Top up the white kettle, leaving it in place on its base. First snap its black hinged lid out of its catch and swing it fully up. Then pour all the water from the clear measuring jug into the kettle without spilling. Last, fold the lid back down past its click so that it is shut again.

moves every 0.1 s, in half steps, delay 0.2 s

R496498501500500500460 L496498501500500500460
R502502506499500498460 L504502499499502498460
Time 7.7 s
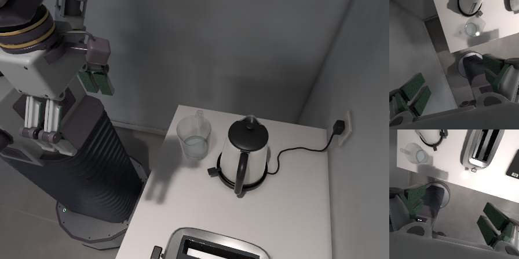C553 R448580315499600500472500404112e360571317 L475581427500600500473500404112e403571480

R511512515501498496460e511508488 L514508498501504497460e525514498
R529526531499496492460e516516476 L530520497503512495460e541524504
R547540544498494486464e521522468 L548534493503520491460e549530508
R559548555498494482500e528526468 L556544493504526486474e548534514
R563552560498494482500e537532470 L557550495505530482500e545536523
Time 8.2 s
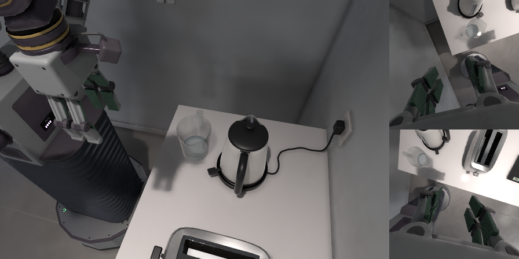C553 R456588322507600498476500403044e361574313 L483587426505600501462503407039e409575482

R564552562498494482500e547536475 L552556498506532479500e534532533
R566550561498494482500e546532487 L547568502507530477500e530534543
R567550559498496482500 L539580502507528477500e525538553
R571552557498496482500 L530592503507524475500
R574552556496496480500 L518602505505520475500e515544567
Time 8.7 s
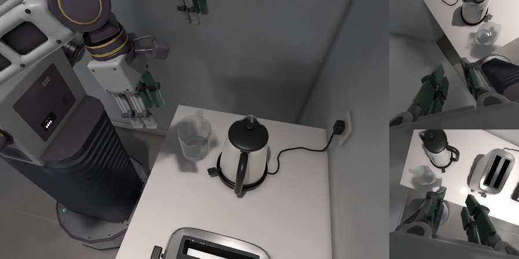C553 R473601336521598497480501402044e371581309 L496603425523597503442516420038e417584492

R575552552496498480500 L507606502503514476500e514550569
R575550552496500480500 L496606499498508475500
R578550547496500480500 L486606494497504476500
R579550544496502480500 L476604491493500479500
R578550542496504480500 L470602486490498480500e497528537
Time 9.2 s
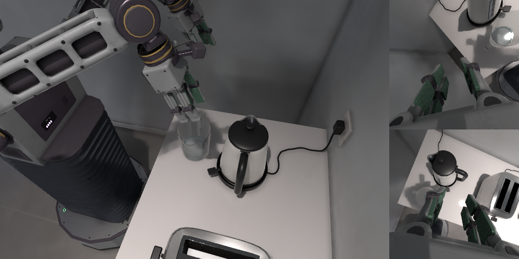C553 R494615350537593493482500402044e381585317 L498632426545589502440532427038e419595510

R580552542495504478500 L467602481488494481500e501530531
R580552540494506475500 L461600477483492480500e515546527
R577552537494508475500 L460596473479490479500e519546519
R572554530494508475500 L461588468477488480500
R557546520497506478500e534534529 L461580464475486481500
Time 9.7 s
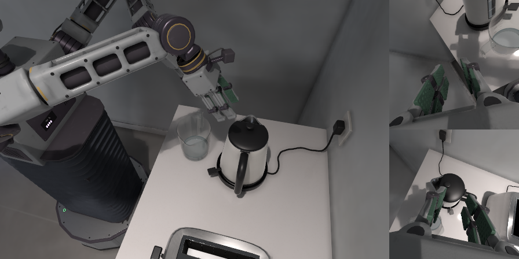C553 R516629361553584487477499403044e393591329 L490660421561579494451532419038e420605519

R537534509499506484500e527530512 L465574461471486482500
R517516501499504490500 L471564461469486482500
R504504499 L476552464469486482500
R497498499 L483542467470488484500
L492532473470490484500
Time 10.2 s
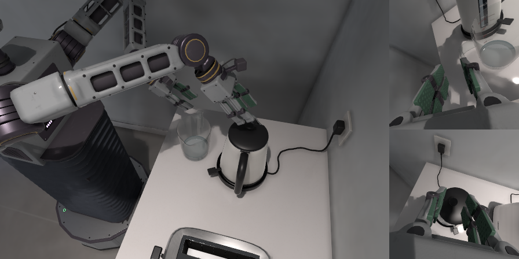C553 R525638364561577483473500404044e398596332 L481681410576563483468514406038e427611515

L498522480473492488500
L500514487481494491500
L501506491490496495500
L499500496
hold
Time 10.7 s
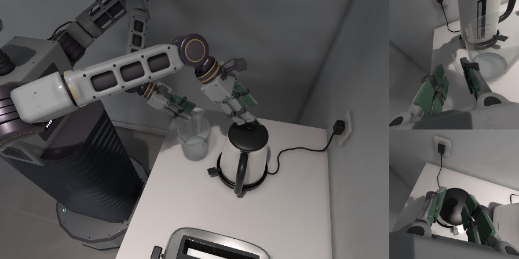C553 R526638365562577483473500404044e398596332 L482686407582553478474500403038e432617513

hold
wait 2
L497496499
R493496498 L497494499
hold
R495494497
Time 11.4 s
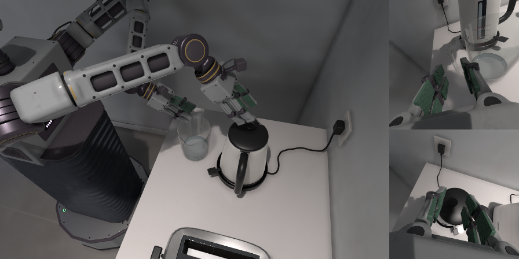C553 R525638365562577483473500404044e397596332 L482686407582553478474500403038e432617513

hold
hold
R501504496 L501498497500500500489
R506514492 L507500496
R515526487 L516504491
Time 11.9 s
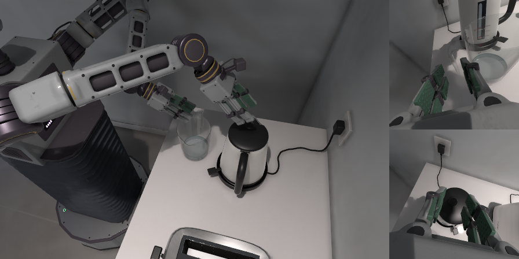C553 R525637364562577483473500404044e398596332 L482685407582553478474500403038e432617513

R520532485 L524510488500502500500
R519532486 L530514488
R513526489 L531516490
R508516493499500498500 L527516492
R503508497 L523514493
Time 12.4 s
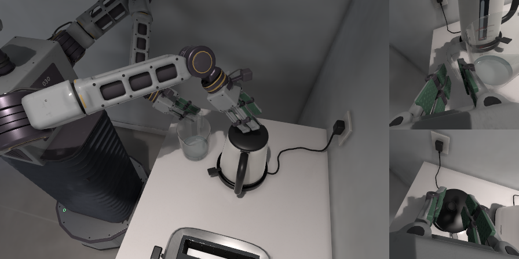C553 R530646362561577483473500404044e401601332 L488688405582553478474500404027e434619510

R497502499 L515508495
L507504496
L501498497
hold
hold
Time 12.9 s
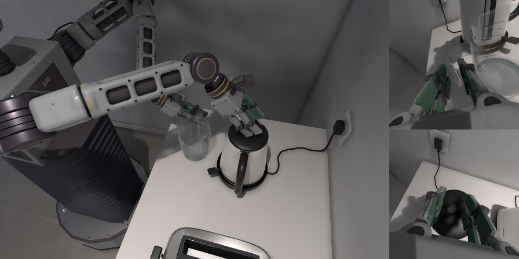C553 R531648361562577482473500404044e402602333 L493692403582553477474500404027e436620508

hold
hold
R495498497500500500474
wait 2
R497496499
hold
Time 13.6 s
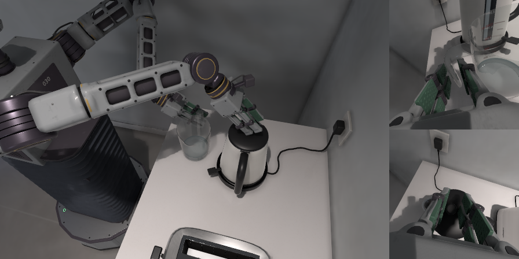C553 R531648362562577483473500404023e402602332 L493692403582553477474500404027e436620508

hold
R496496495502500499500
R496492495506500498500
R495488491511500496500
R494484487519500494500
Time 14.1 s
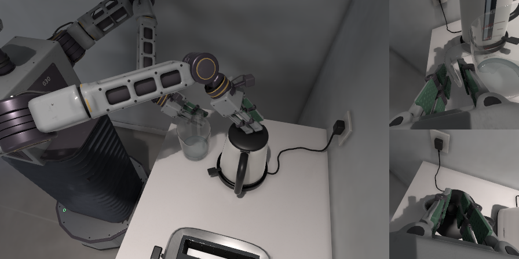C553 R531647361562577484473502404023e402602331 L493692403582553477474500404027e436620508

R493478483527500492500
R492476482532500490500
R491476480535500491500
R493476477535500491500
R491478478535500491500e483512447
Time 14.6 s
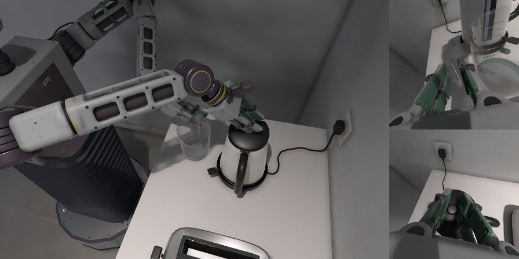C553 R530643358568573506475532409023e397601318 L493692403582553477474500404027e436620508

R490478476534500489500 Le501494491
R490480476534500489500
R490482474535500491500
R490482474535500491500 L497498499
R492484473534502489500
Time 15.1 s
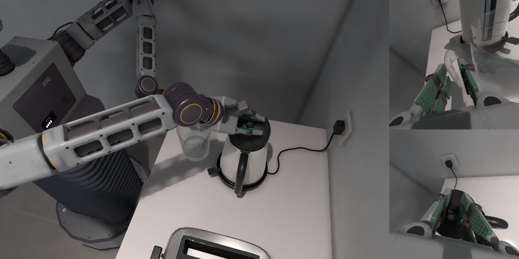C553 R529639352574560529479562424023e391605301 L493692403582553477474500404027e436619508

R492484473534502489500
R490486474535500491500
R491488471535500491500
R491488471534500489500
R489490472536500489500
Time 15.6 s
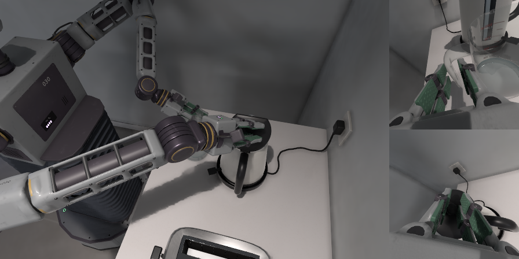C553 R527637346579544544484582445023e386615287 L493692403582553477473500404027e436619508

R490492474536502489500
R490492474536502489500
R490494474534500489500
R492494475532500490500
R494492481525500492500
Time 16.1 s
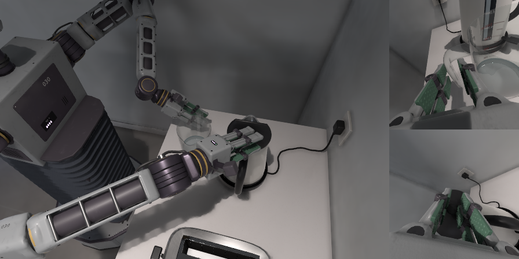C553 R525638339582521554493596474023e382633276 L493692403582553477474500404027e436619508

R494490487517500495500
R494488494
R495488497
hold
hold
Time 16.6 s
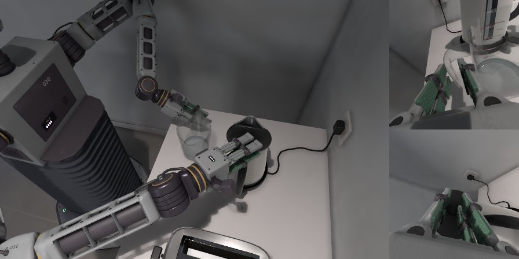C553 R524639336582511556496599486023e381643274 L493692403582553477474500404027e436619508

L496496501500500500473
hold
hold
hold
R496488499504502499500
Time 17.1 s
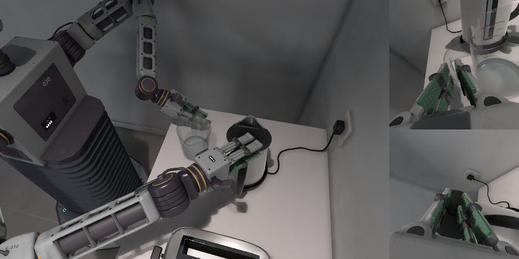C553 R524639336582511556496599486023e381643274 L493691403582553477473499404010e436619508

hold
hold
R494490502 L498494501
R495492504 L498488501
R495494504 L501476502
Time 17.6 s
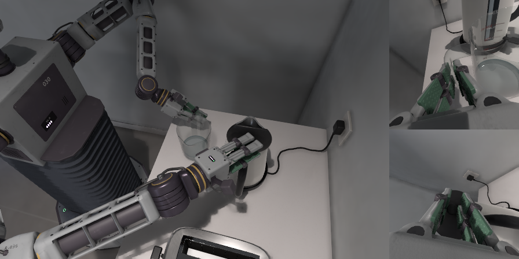C553 R525639336582511556496599487023e380642274 L493691403581553477474498404009e435619508

R495496504 L503464501501502497500
L507448502501504497500
L509436503502504499500
R497496505 L516428505502506499500
L524424509503508497500
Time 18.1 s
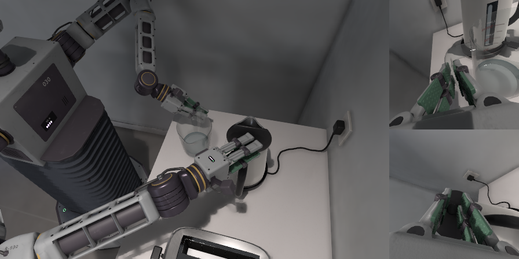C553 R524639336583510555496599487023e380643274 L495682403581553477471503404009e433615510

L531424511505508496500e479478513
L534428514507508496500
L533438513506506494500e492496507
L526452511505504494500e501514510
L518466509503504497500e503512503
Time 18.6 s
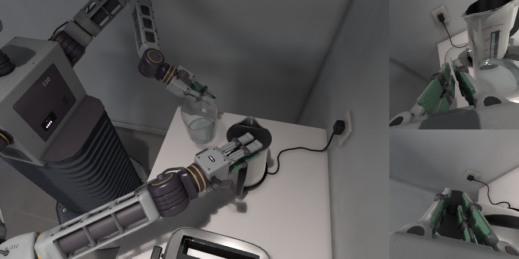C553 R525639336583510556496599487023e381643274 L504664406581553475464511407009e427610515

L511476507e501504502
L503486503e503502497
L499492503e503502497
Le505502494
hold
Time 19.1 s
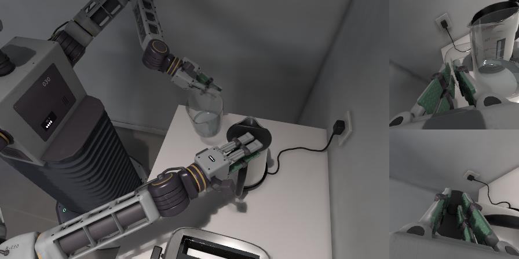C553 R525639336582510556496599487023e381643274 L507660407582552475463514408009e427612516

hold
hold
hold
hold
hold
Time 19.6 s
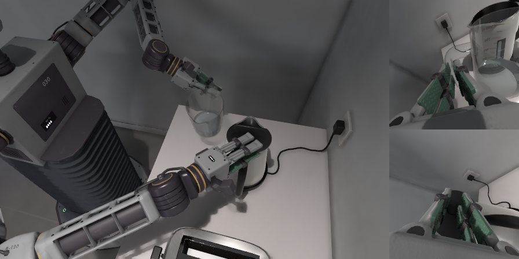C553 R525639336582510556496599487023e381643274 L507660407582552475463514408009e427612516

L501490504500502500500
L508482506502502499500
L520470510504502499500
L531458511507504496500
L543446511511506494500
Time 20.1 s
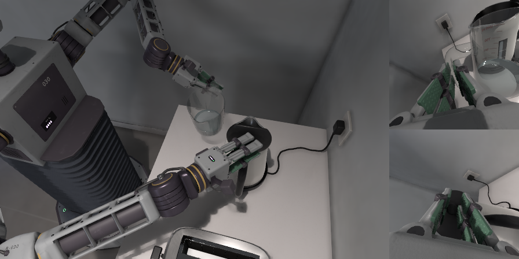C553 R525639336583510556496599487023e381643274 L509657408581552475461517409009e426611516

L552440513512506492500
L559436513512506492500
L562436512514506491500
L567436506516506491500
L567438500515506489500
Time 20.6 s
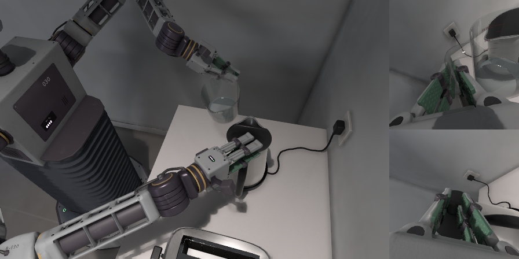C553 R525639336583510556496599487023e381643274 L525643411583551477458531415009e426607512

L568444491517506488500e520480443
L568450483519506488500
L562458472519504488500
L554466464521504487500
L542474460522504485500
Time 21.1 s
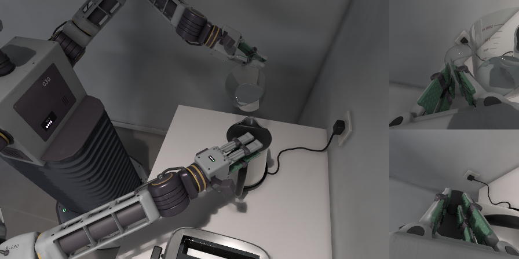C553 R525639336583510556496599487023e381643274 L544630407587546482458550425009e431602498

L528478462522502485500
L513482469522502485500
L501482477523500486500
L493484483519500488500
L489482485517500488500
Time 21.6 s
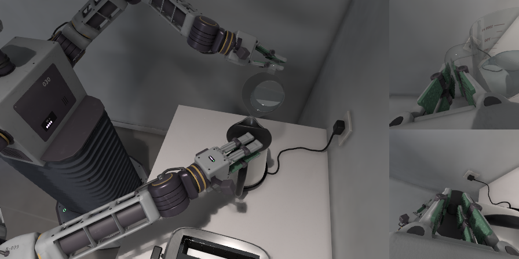C553 R525639336582510556496599488023e381643274 L551625397593536490465573441009e434599483

L488484489515500489500
L489488491514500491500
L491488492511500494500
L491488492511500494500
L491488492510500493500
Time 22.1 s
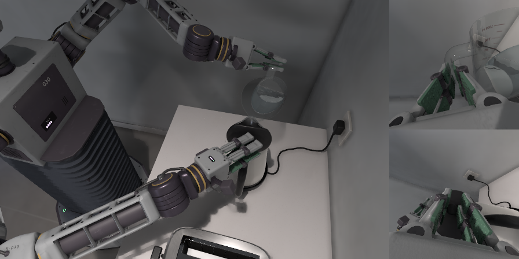C553 R525639336582510556496599488023e381643274 L550623394595530494471582451009e433597478

L489488493508500493500
L489486493509500495500
L491486492509500495500
L491488492511500494500
L491488492510500493500
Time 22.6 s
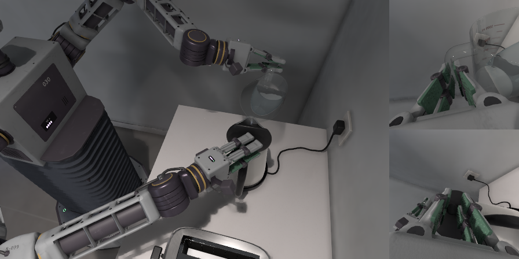C553 R525639336582510556496599488023e381643274 L548621391597525497476588459009e432595475

L491486490508500493500
L491486490509500495500
L489486491511500494500
L489486491510500493500
L489484491508500493500
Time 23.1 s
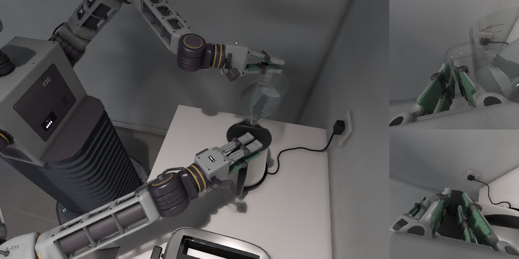C553 R525639336582510556496599488023e381643274 L546618388598520499481593468009e431593471

L491484490508500493500
L491484490509500495500
L488484489511500494500
L488484489510500493500
L489486491510500493500
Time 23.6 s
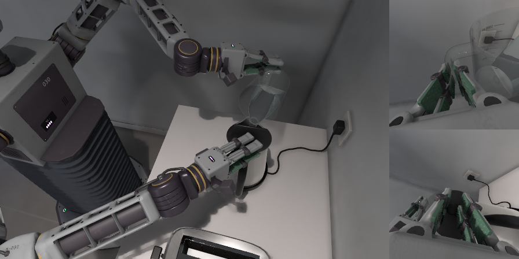C553 R525639336582510556496599488023e381643274 L544615385599514501486596477009e430592468

L491486490509500495500
L490486488509500495500
L488486489508500493500
L488486489510500493500
L488486489510500493500
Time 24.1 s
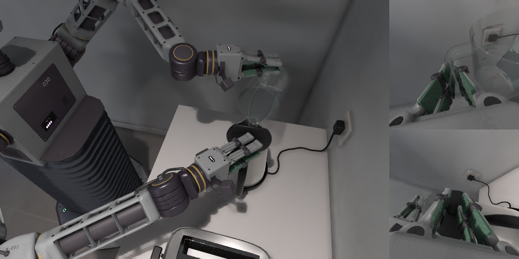C553 R525639336582510556496599488023e381643274 L542613381600508502492599486009e428590464

L488486489511500494500
L488488489509500495500
L490488488508500493500
L490490488510500493500
L488488489511500494500
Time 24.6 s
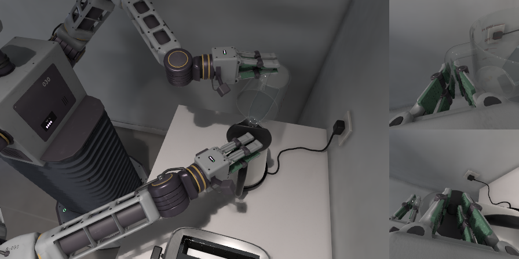C553 R525639336582510556496599488023e381643274 L540610377600501502499600497009e427589460

L488488487511500494500
L487490485512500492500
L486490483512500492500
L486490483512500492500
L488490487510500493500
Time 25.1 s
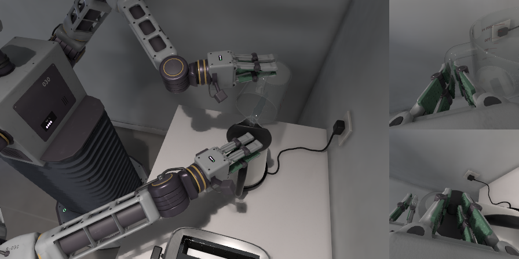C553 R525639336582510556496599488023e381643274 L537609373600496502504600507009e425588455

L489492491509500495500
L491492492507500496500
L493492498505500496500
L496494501
hold
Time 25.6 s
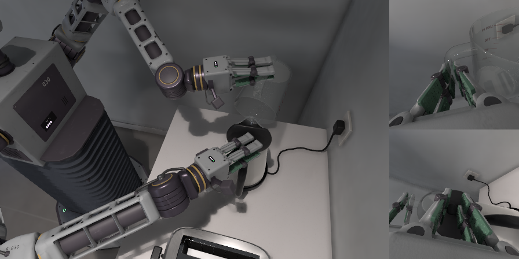C553 R525639336582510556496599488023e381643274 L535607369600491502509599514009e424588452

hold
hold
L497496503
hold
hold
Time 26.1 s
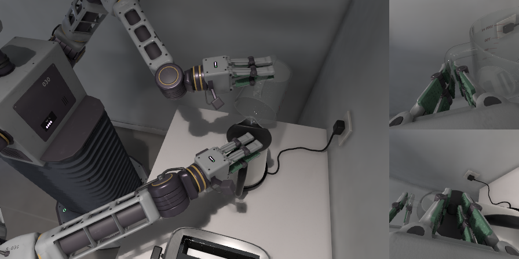C553 R525639336582510556496599488023e381643274 L535607369600491502509599514009e424588452

hold
hold
hold
hold
L501498508496500501500
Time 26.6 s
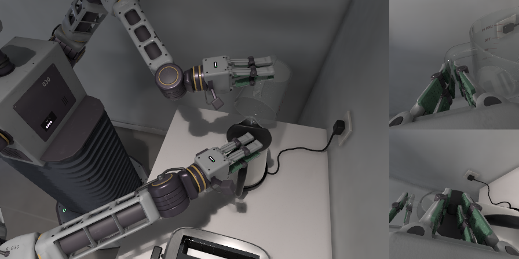C553 R525639336582510556496599488023e381643274 L535607369600491502509599514009e424588452

L505500515491500505500
L511504528486500509500
L516510537479500513500
L520516544473500515500
L523520547469500516500
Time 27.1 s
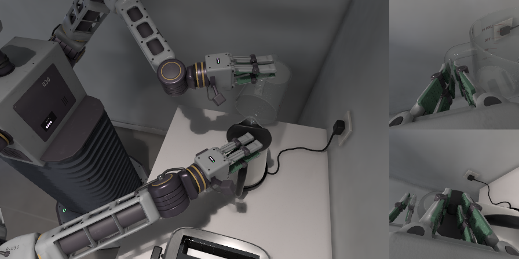C553 R525639336582510556496599488023e381643274 L538609375600499502501600501009e425588456

L524524549468500519500
L523526547466500519500
L521526546466500519500
L520526544468500519500
L519526540468500519500
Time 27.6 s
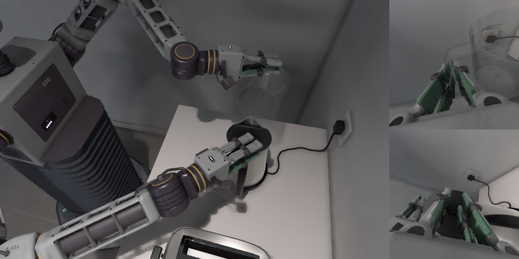C553 R525639336582510556496599488023e381643274 L544616385599515501485596474009e430592469

L518524536468500519500
L517522534466502519500
L515518533466502519500
L510516532468500519500
L505518530468500519500
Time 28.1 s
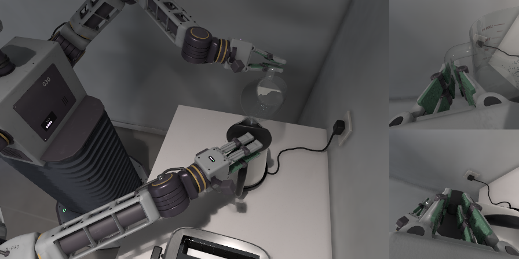C553 R525639336582510556496599488023e381643274 L550623395594532493469579448009e433598480

L492516534468500519500e501516537
L473514542468498519500
L451518549469496516500
L434528550469496516500
L420540540471494515500
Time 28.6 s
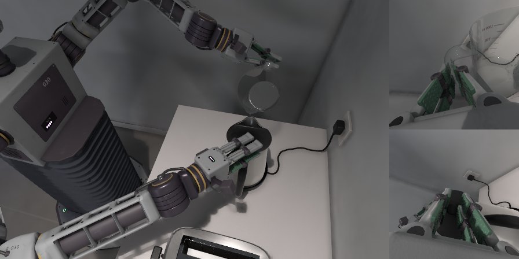C553 R525639336582510556496599488023e381643274 L546629405588544483459555427009e432601495

L412550526474494517500
L409560510477492514500
L410564499479492513500e490518535
L413570490478492511500
L415572485478492511500
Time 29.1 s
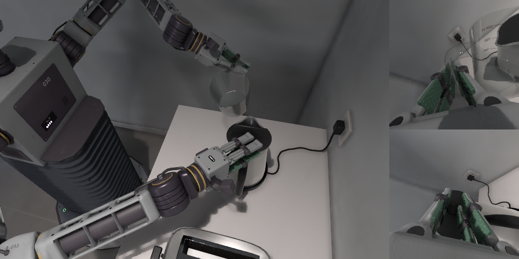C553 R525639336582510556496599487023e381643274 L524643411584550477458531415009e426607513

L421578481480490510500
L424580480480490510500
L431584480480490509500e520524491
L437586480482490508500e524524484
L446586483485490505500e528526476
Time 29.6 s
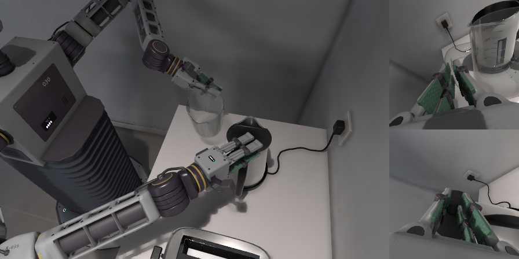C553 R525639336582510556496599487023e381643274 L504665406582552475465510407009e428613516

L457584489489490504500
L468574493492492502500
L478564497494494502500
L485548500496496501500
L492532501
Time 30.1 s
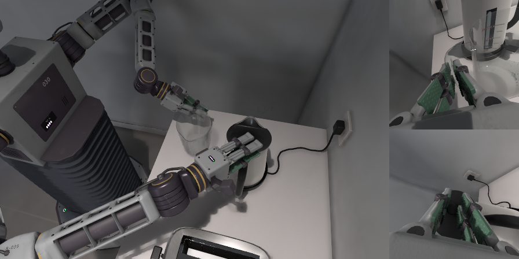C553 R525639336582510556496599487023e381643274 L494688403582552477473500404009e435621511

L496516501
L496506501
L496502501503500501500
hold
L498500501
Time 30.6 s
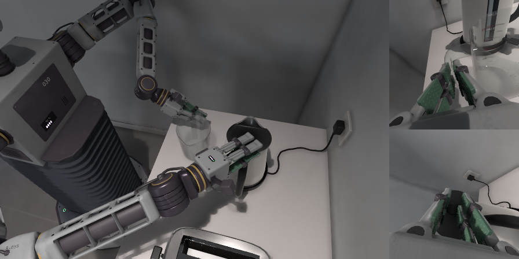C553 R525639336583510556496599487023e381643274 L493691403582553477474498403009e436623510

hold
L498502501504500499523
hold
hold
hold
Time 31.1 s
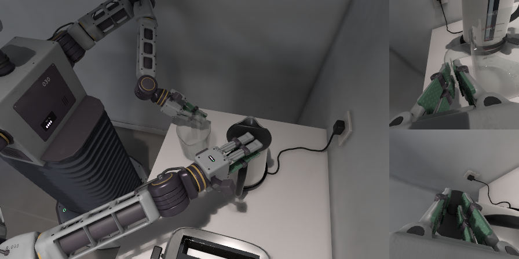C553 R525639336583510556496599487023e381643274 L493692403582553477474499403021e436623510

L496496501
R497494505494500502500 L489490504
R497492509488500502500e509470510 L480484509
R499490515478500505500e509446516 L466472513
R500490521469498508500e517434526 L457460516
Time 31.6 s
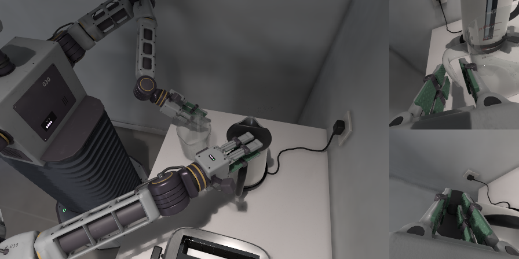C553 R525639337582513555495598483023e381640274 L491691403582553478474500403032e436622510

R502490525465498509500e517426534 L450448522
R502490527463500510500e522428541 L452438526
R503492529461500510500e521434548 L454432527
R503494530461500510500 L460430525e465480534
R503498530463500510500 L468444519
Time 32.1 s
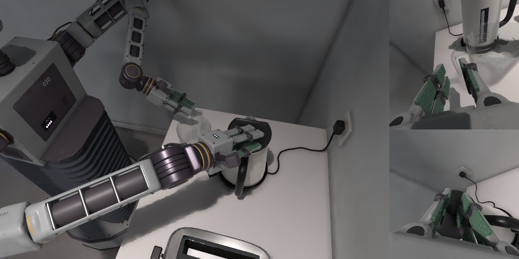C553 R527638344579540546486586450023e384620283 L478675410582553477474500404032e428619519

R503496529463500510500 L481462512
R503498529463500510500 L489482506
R503500530463500510500
R503504530463500510500 L498496501
R503506529463500510500
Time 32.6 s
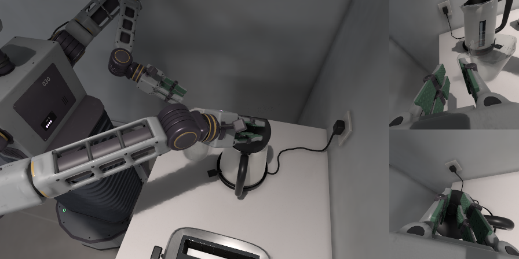C553 R528639350575559530479564426023e390606298 L475669412582553478474500403032e423616524

R503508529463500510500
R503510529463500510500
R503512529463498510500
R502514527463498510500
R502516525463500510500
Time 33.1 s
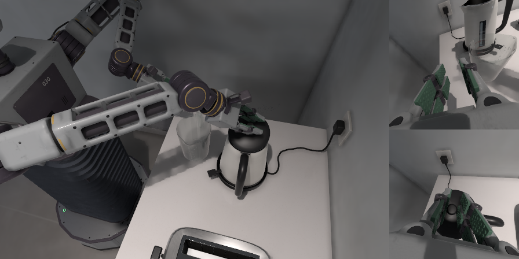C553 R530643357568574504474529408023e396601316 L475669412582553478474500403032e423617524

R500518521465500509500
R500518519471500507500
R500518513479498507500
R499514509490498503500
R497510503496500501500e514522504
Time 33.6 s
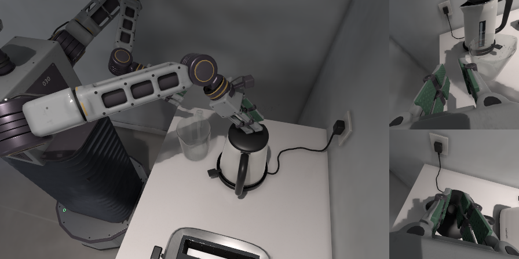C553 R531647361562577484473502404023e402602331 L475669413582553478474500403032e423617524

Re512522498
hold
hold
hold
hold
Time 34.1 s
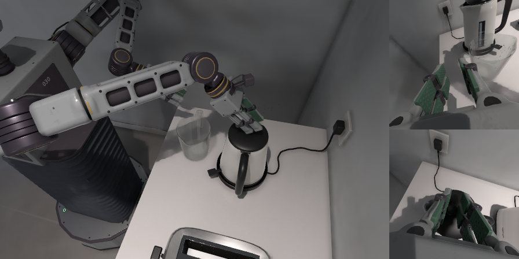C553 R531647361562576482473500404023e402603331 L475669413582553478474500403032e423617524

hold
hold
L499496496
hold
hold
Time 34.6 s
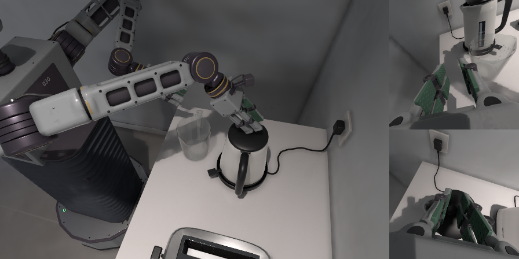C553 R531647361562576482473500404023e402603331 L475669412582553478474500403032e423617524

hold
R498510501501500502532
hold
hold
hold
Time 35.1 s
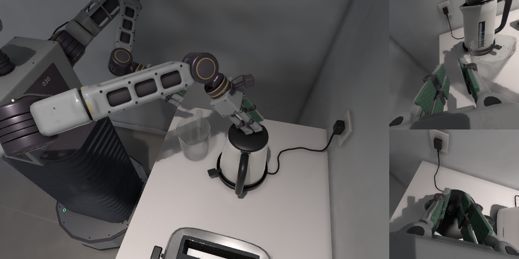C553 R531649362562577482473500404039e403604332 L475669412582553478474500403032e423617523

hold
hold
R494490500
R490480501
R480464502
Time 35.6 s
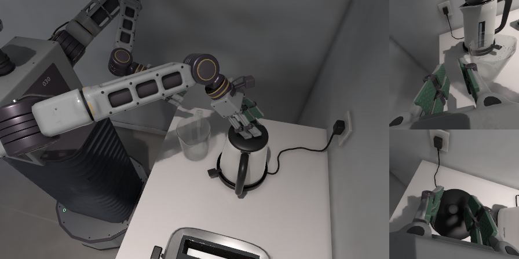C553 R531648362562577482473500404055e403604331 L475669412582553478474500403032e423617523

R465444503
R451426503
R440418502e462454485
R434416504e455454485
R432416503500500500500e457458484
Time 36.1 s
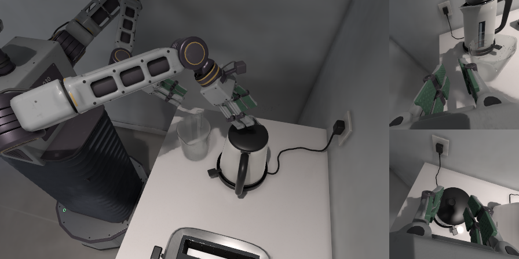C553 R522634363562577482473500404055e395594328 L475669412582553478474500403032e423616523

R440430502e465468488 L497498499
R458448501
R477472499
R489488499
hold
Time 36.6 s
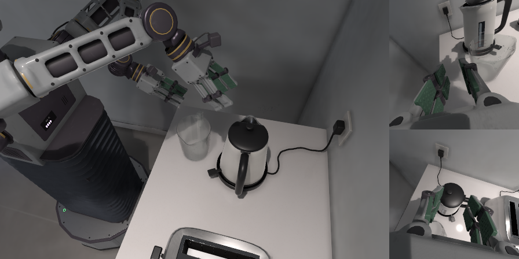C553 R509619364562576482473500404055e386586325 L475669412582553478474500403032e423617523

hold
hold
hold
hold
hold
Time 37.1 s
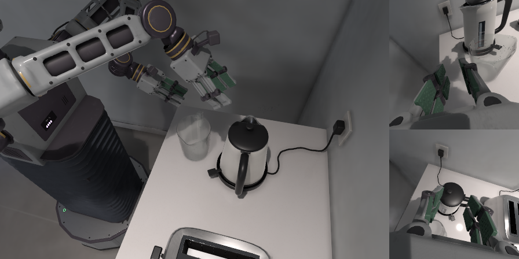C553 R509618364562577482473500404055e386585325 L475669412582553478474500403032e423617523

hold
hold
hold
hold
hold
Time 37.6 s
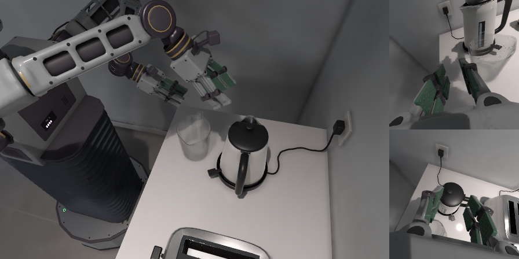C553 R509618364562577482473500404055e386585325 L475669412582553478474500403032e423617523

hold
hold
hold
hold
hold
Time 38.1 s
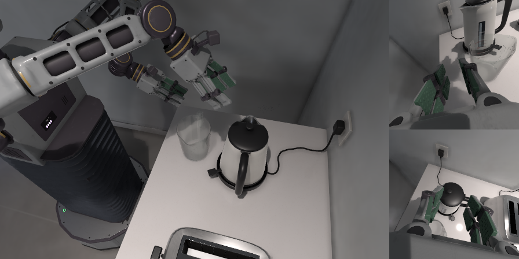C553 R509618364562577482473500404055e386585325 L475669412582553478474500403032e423617523

done
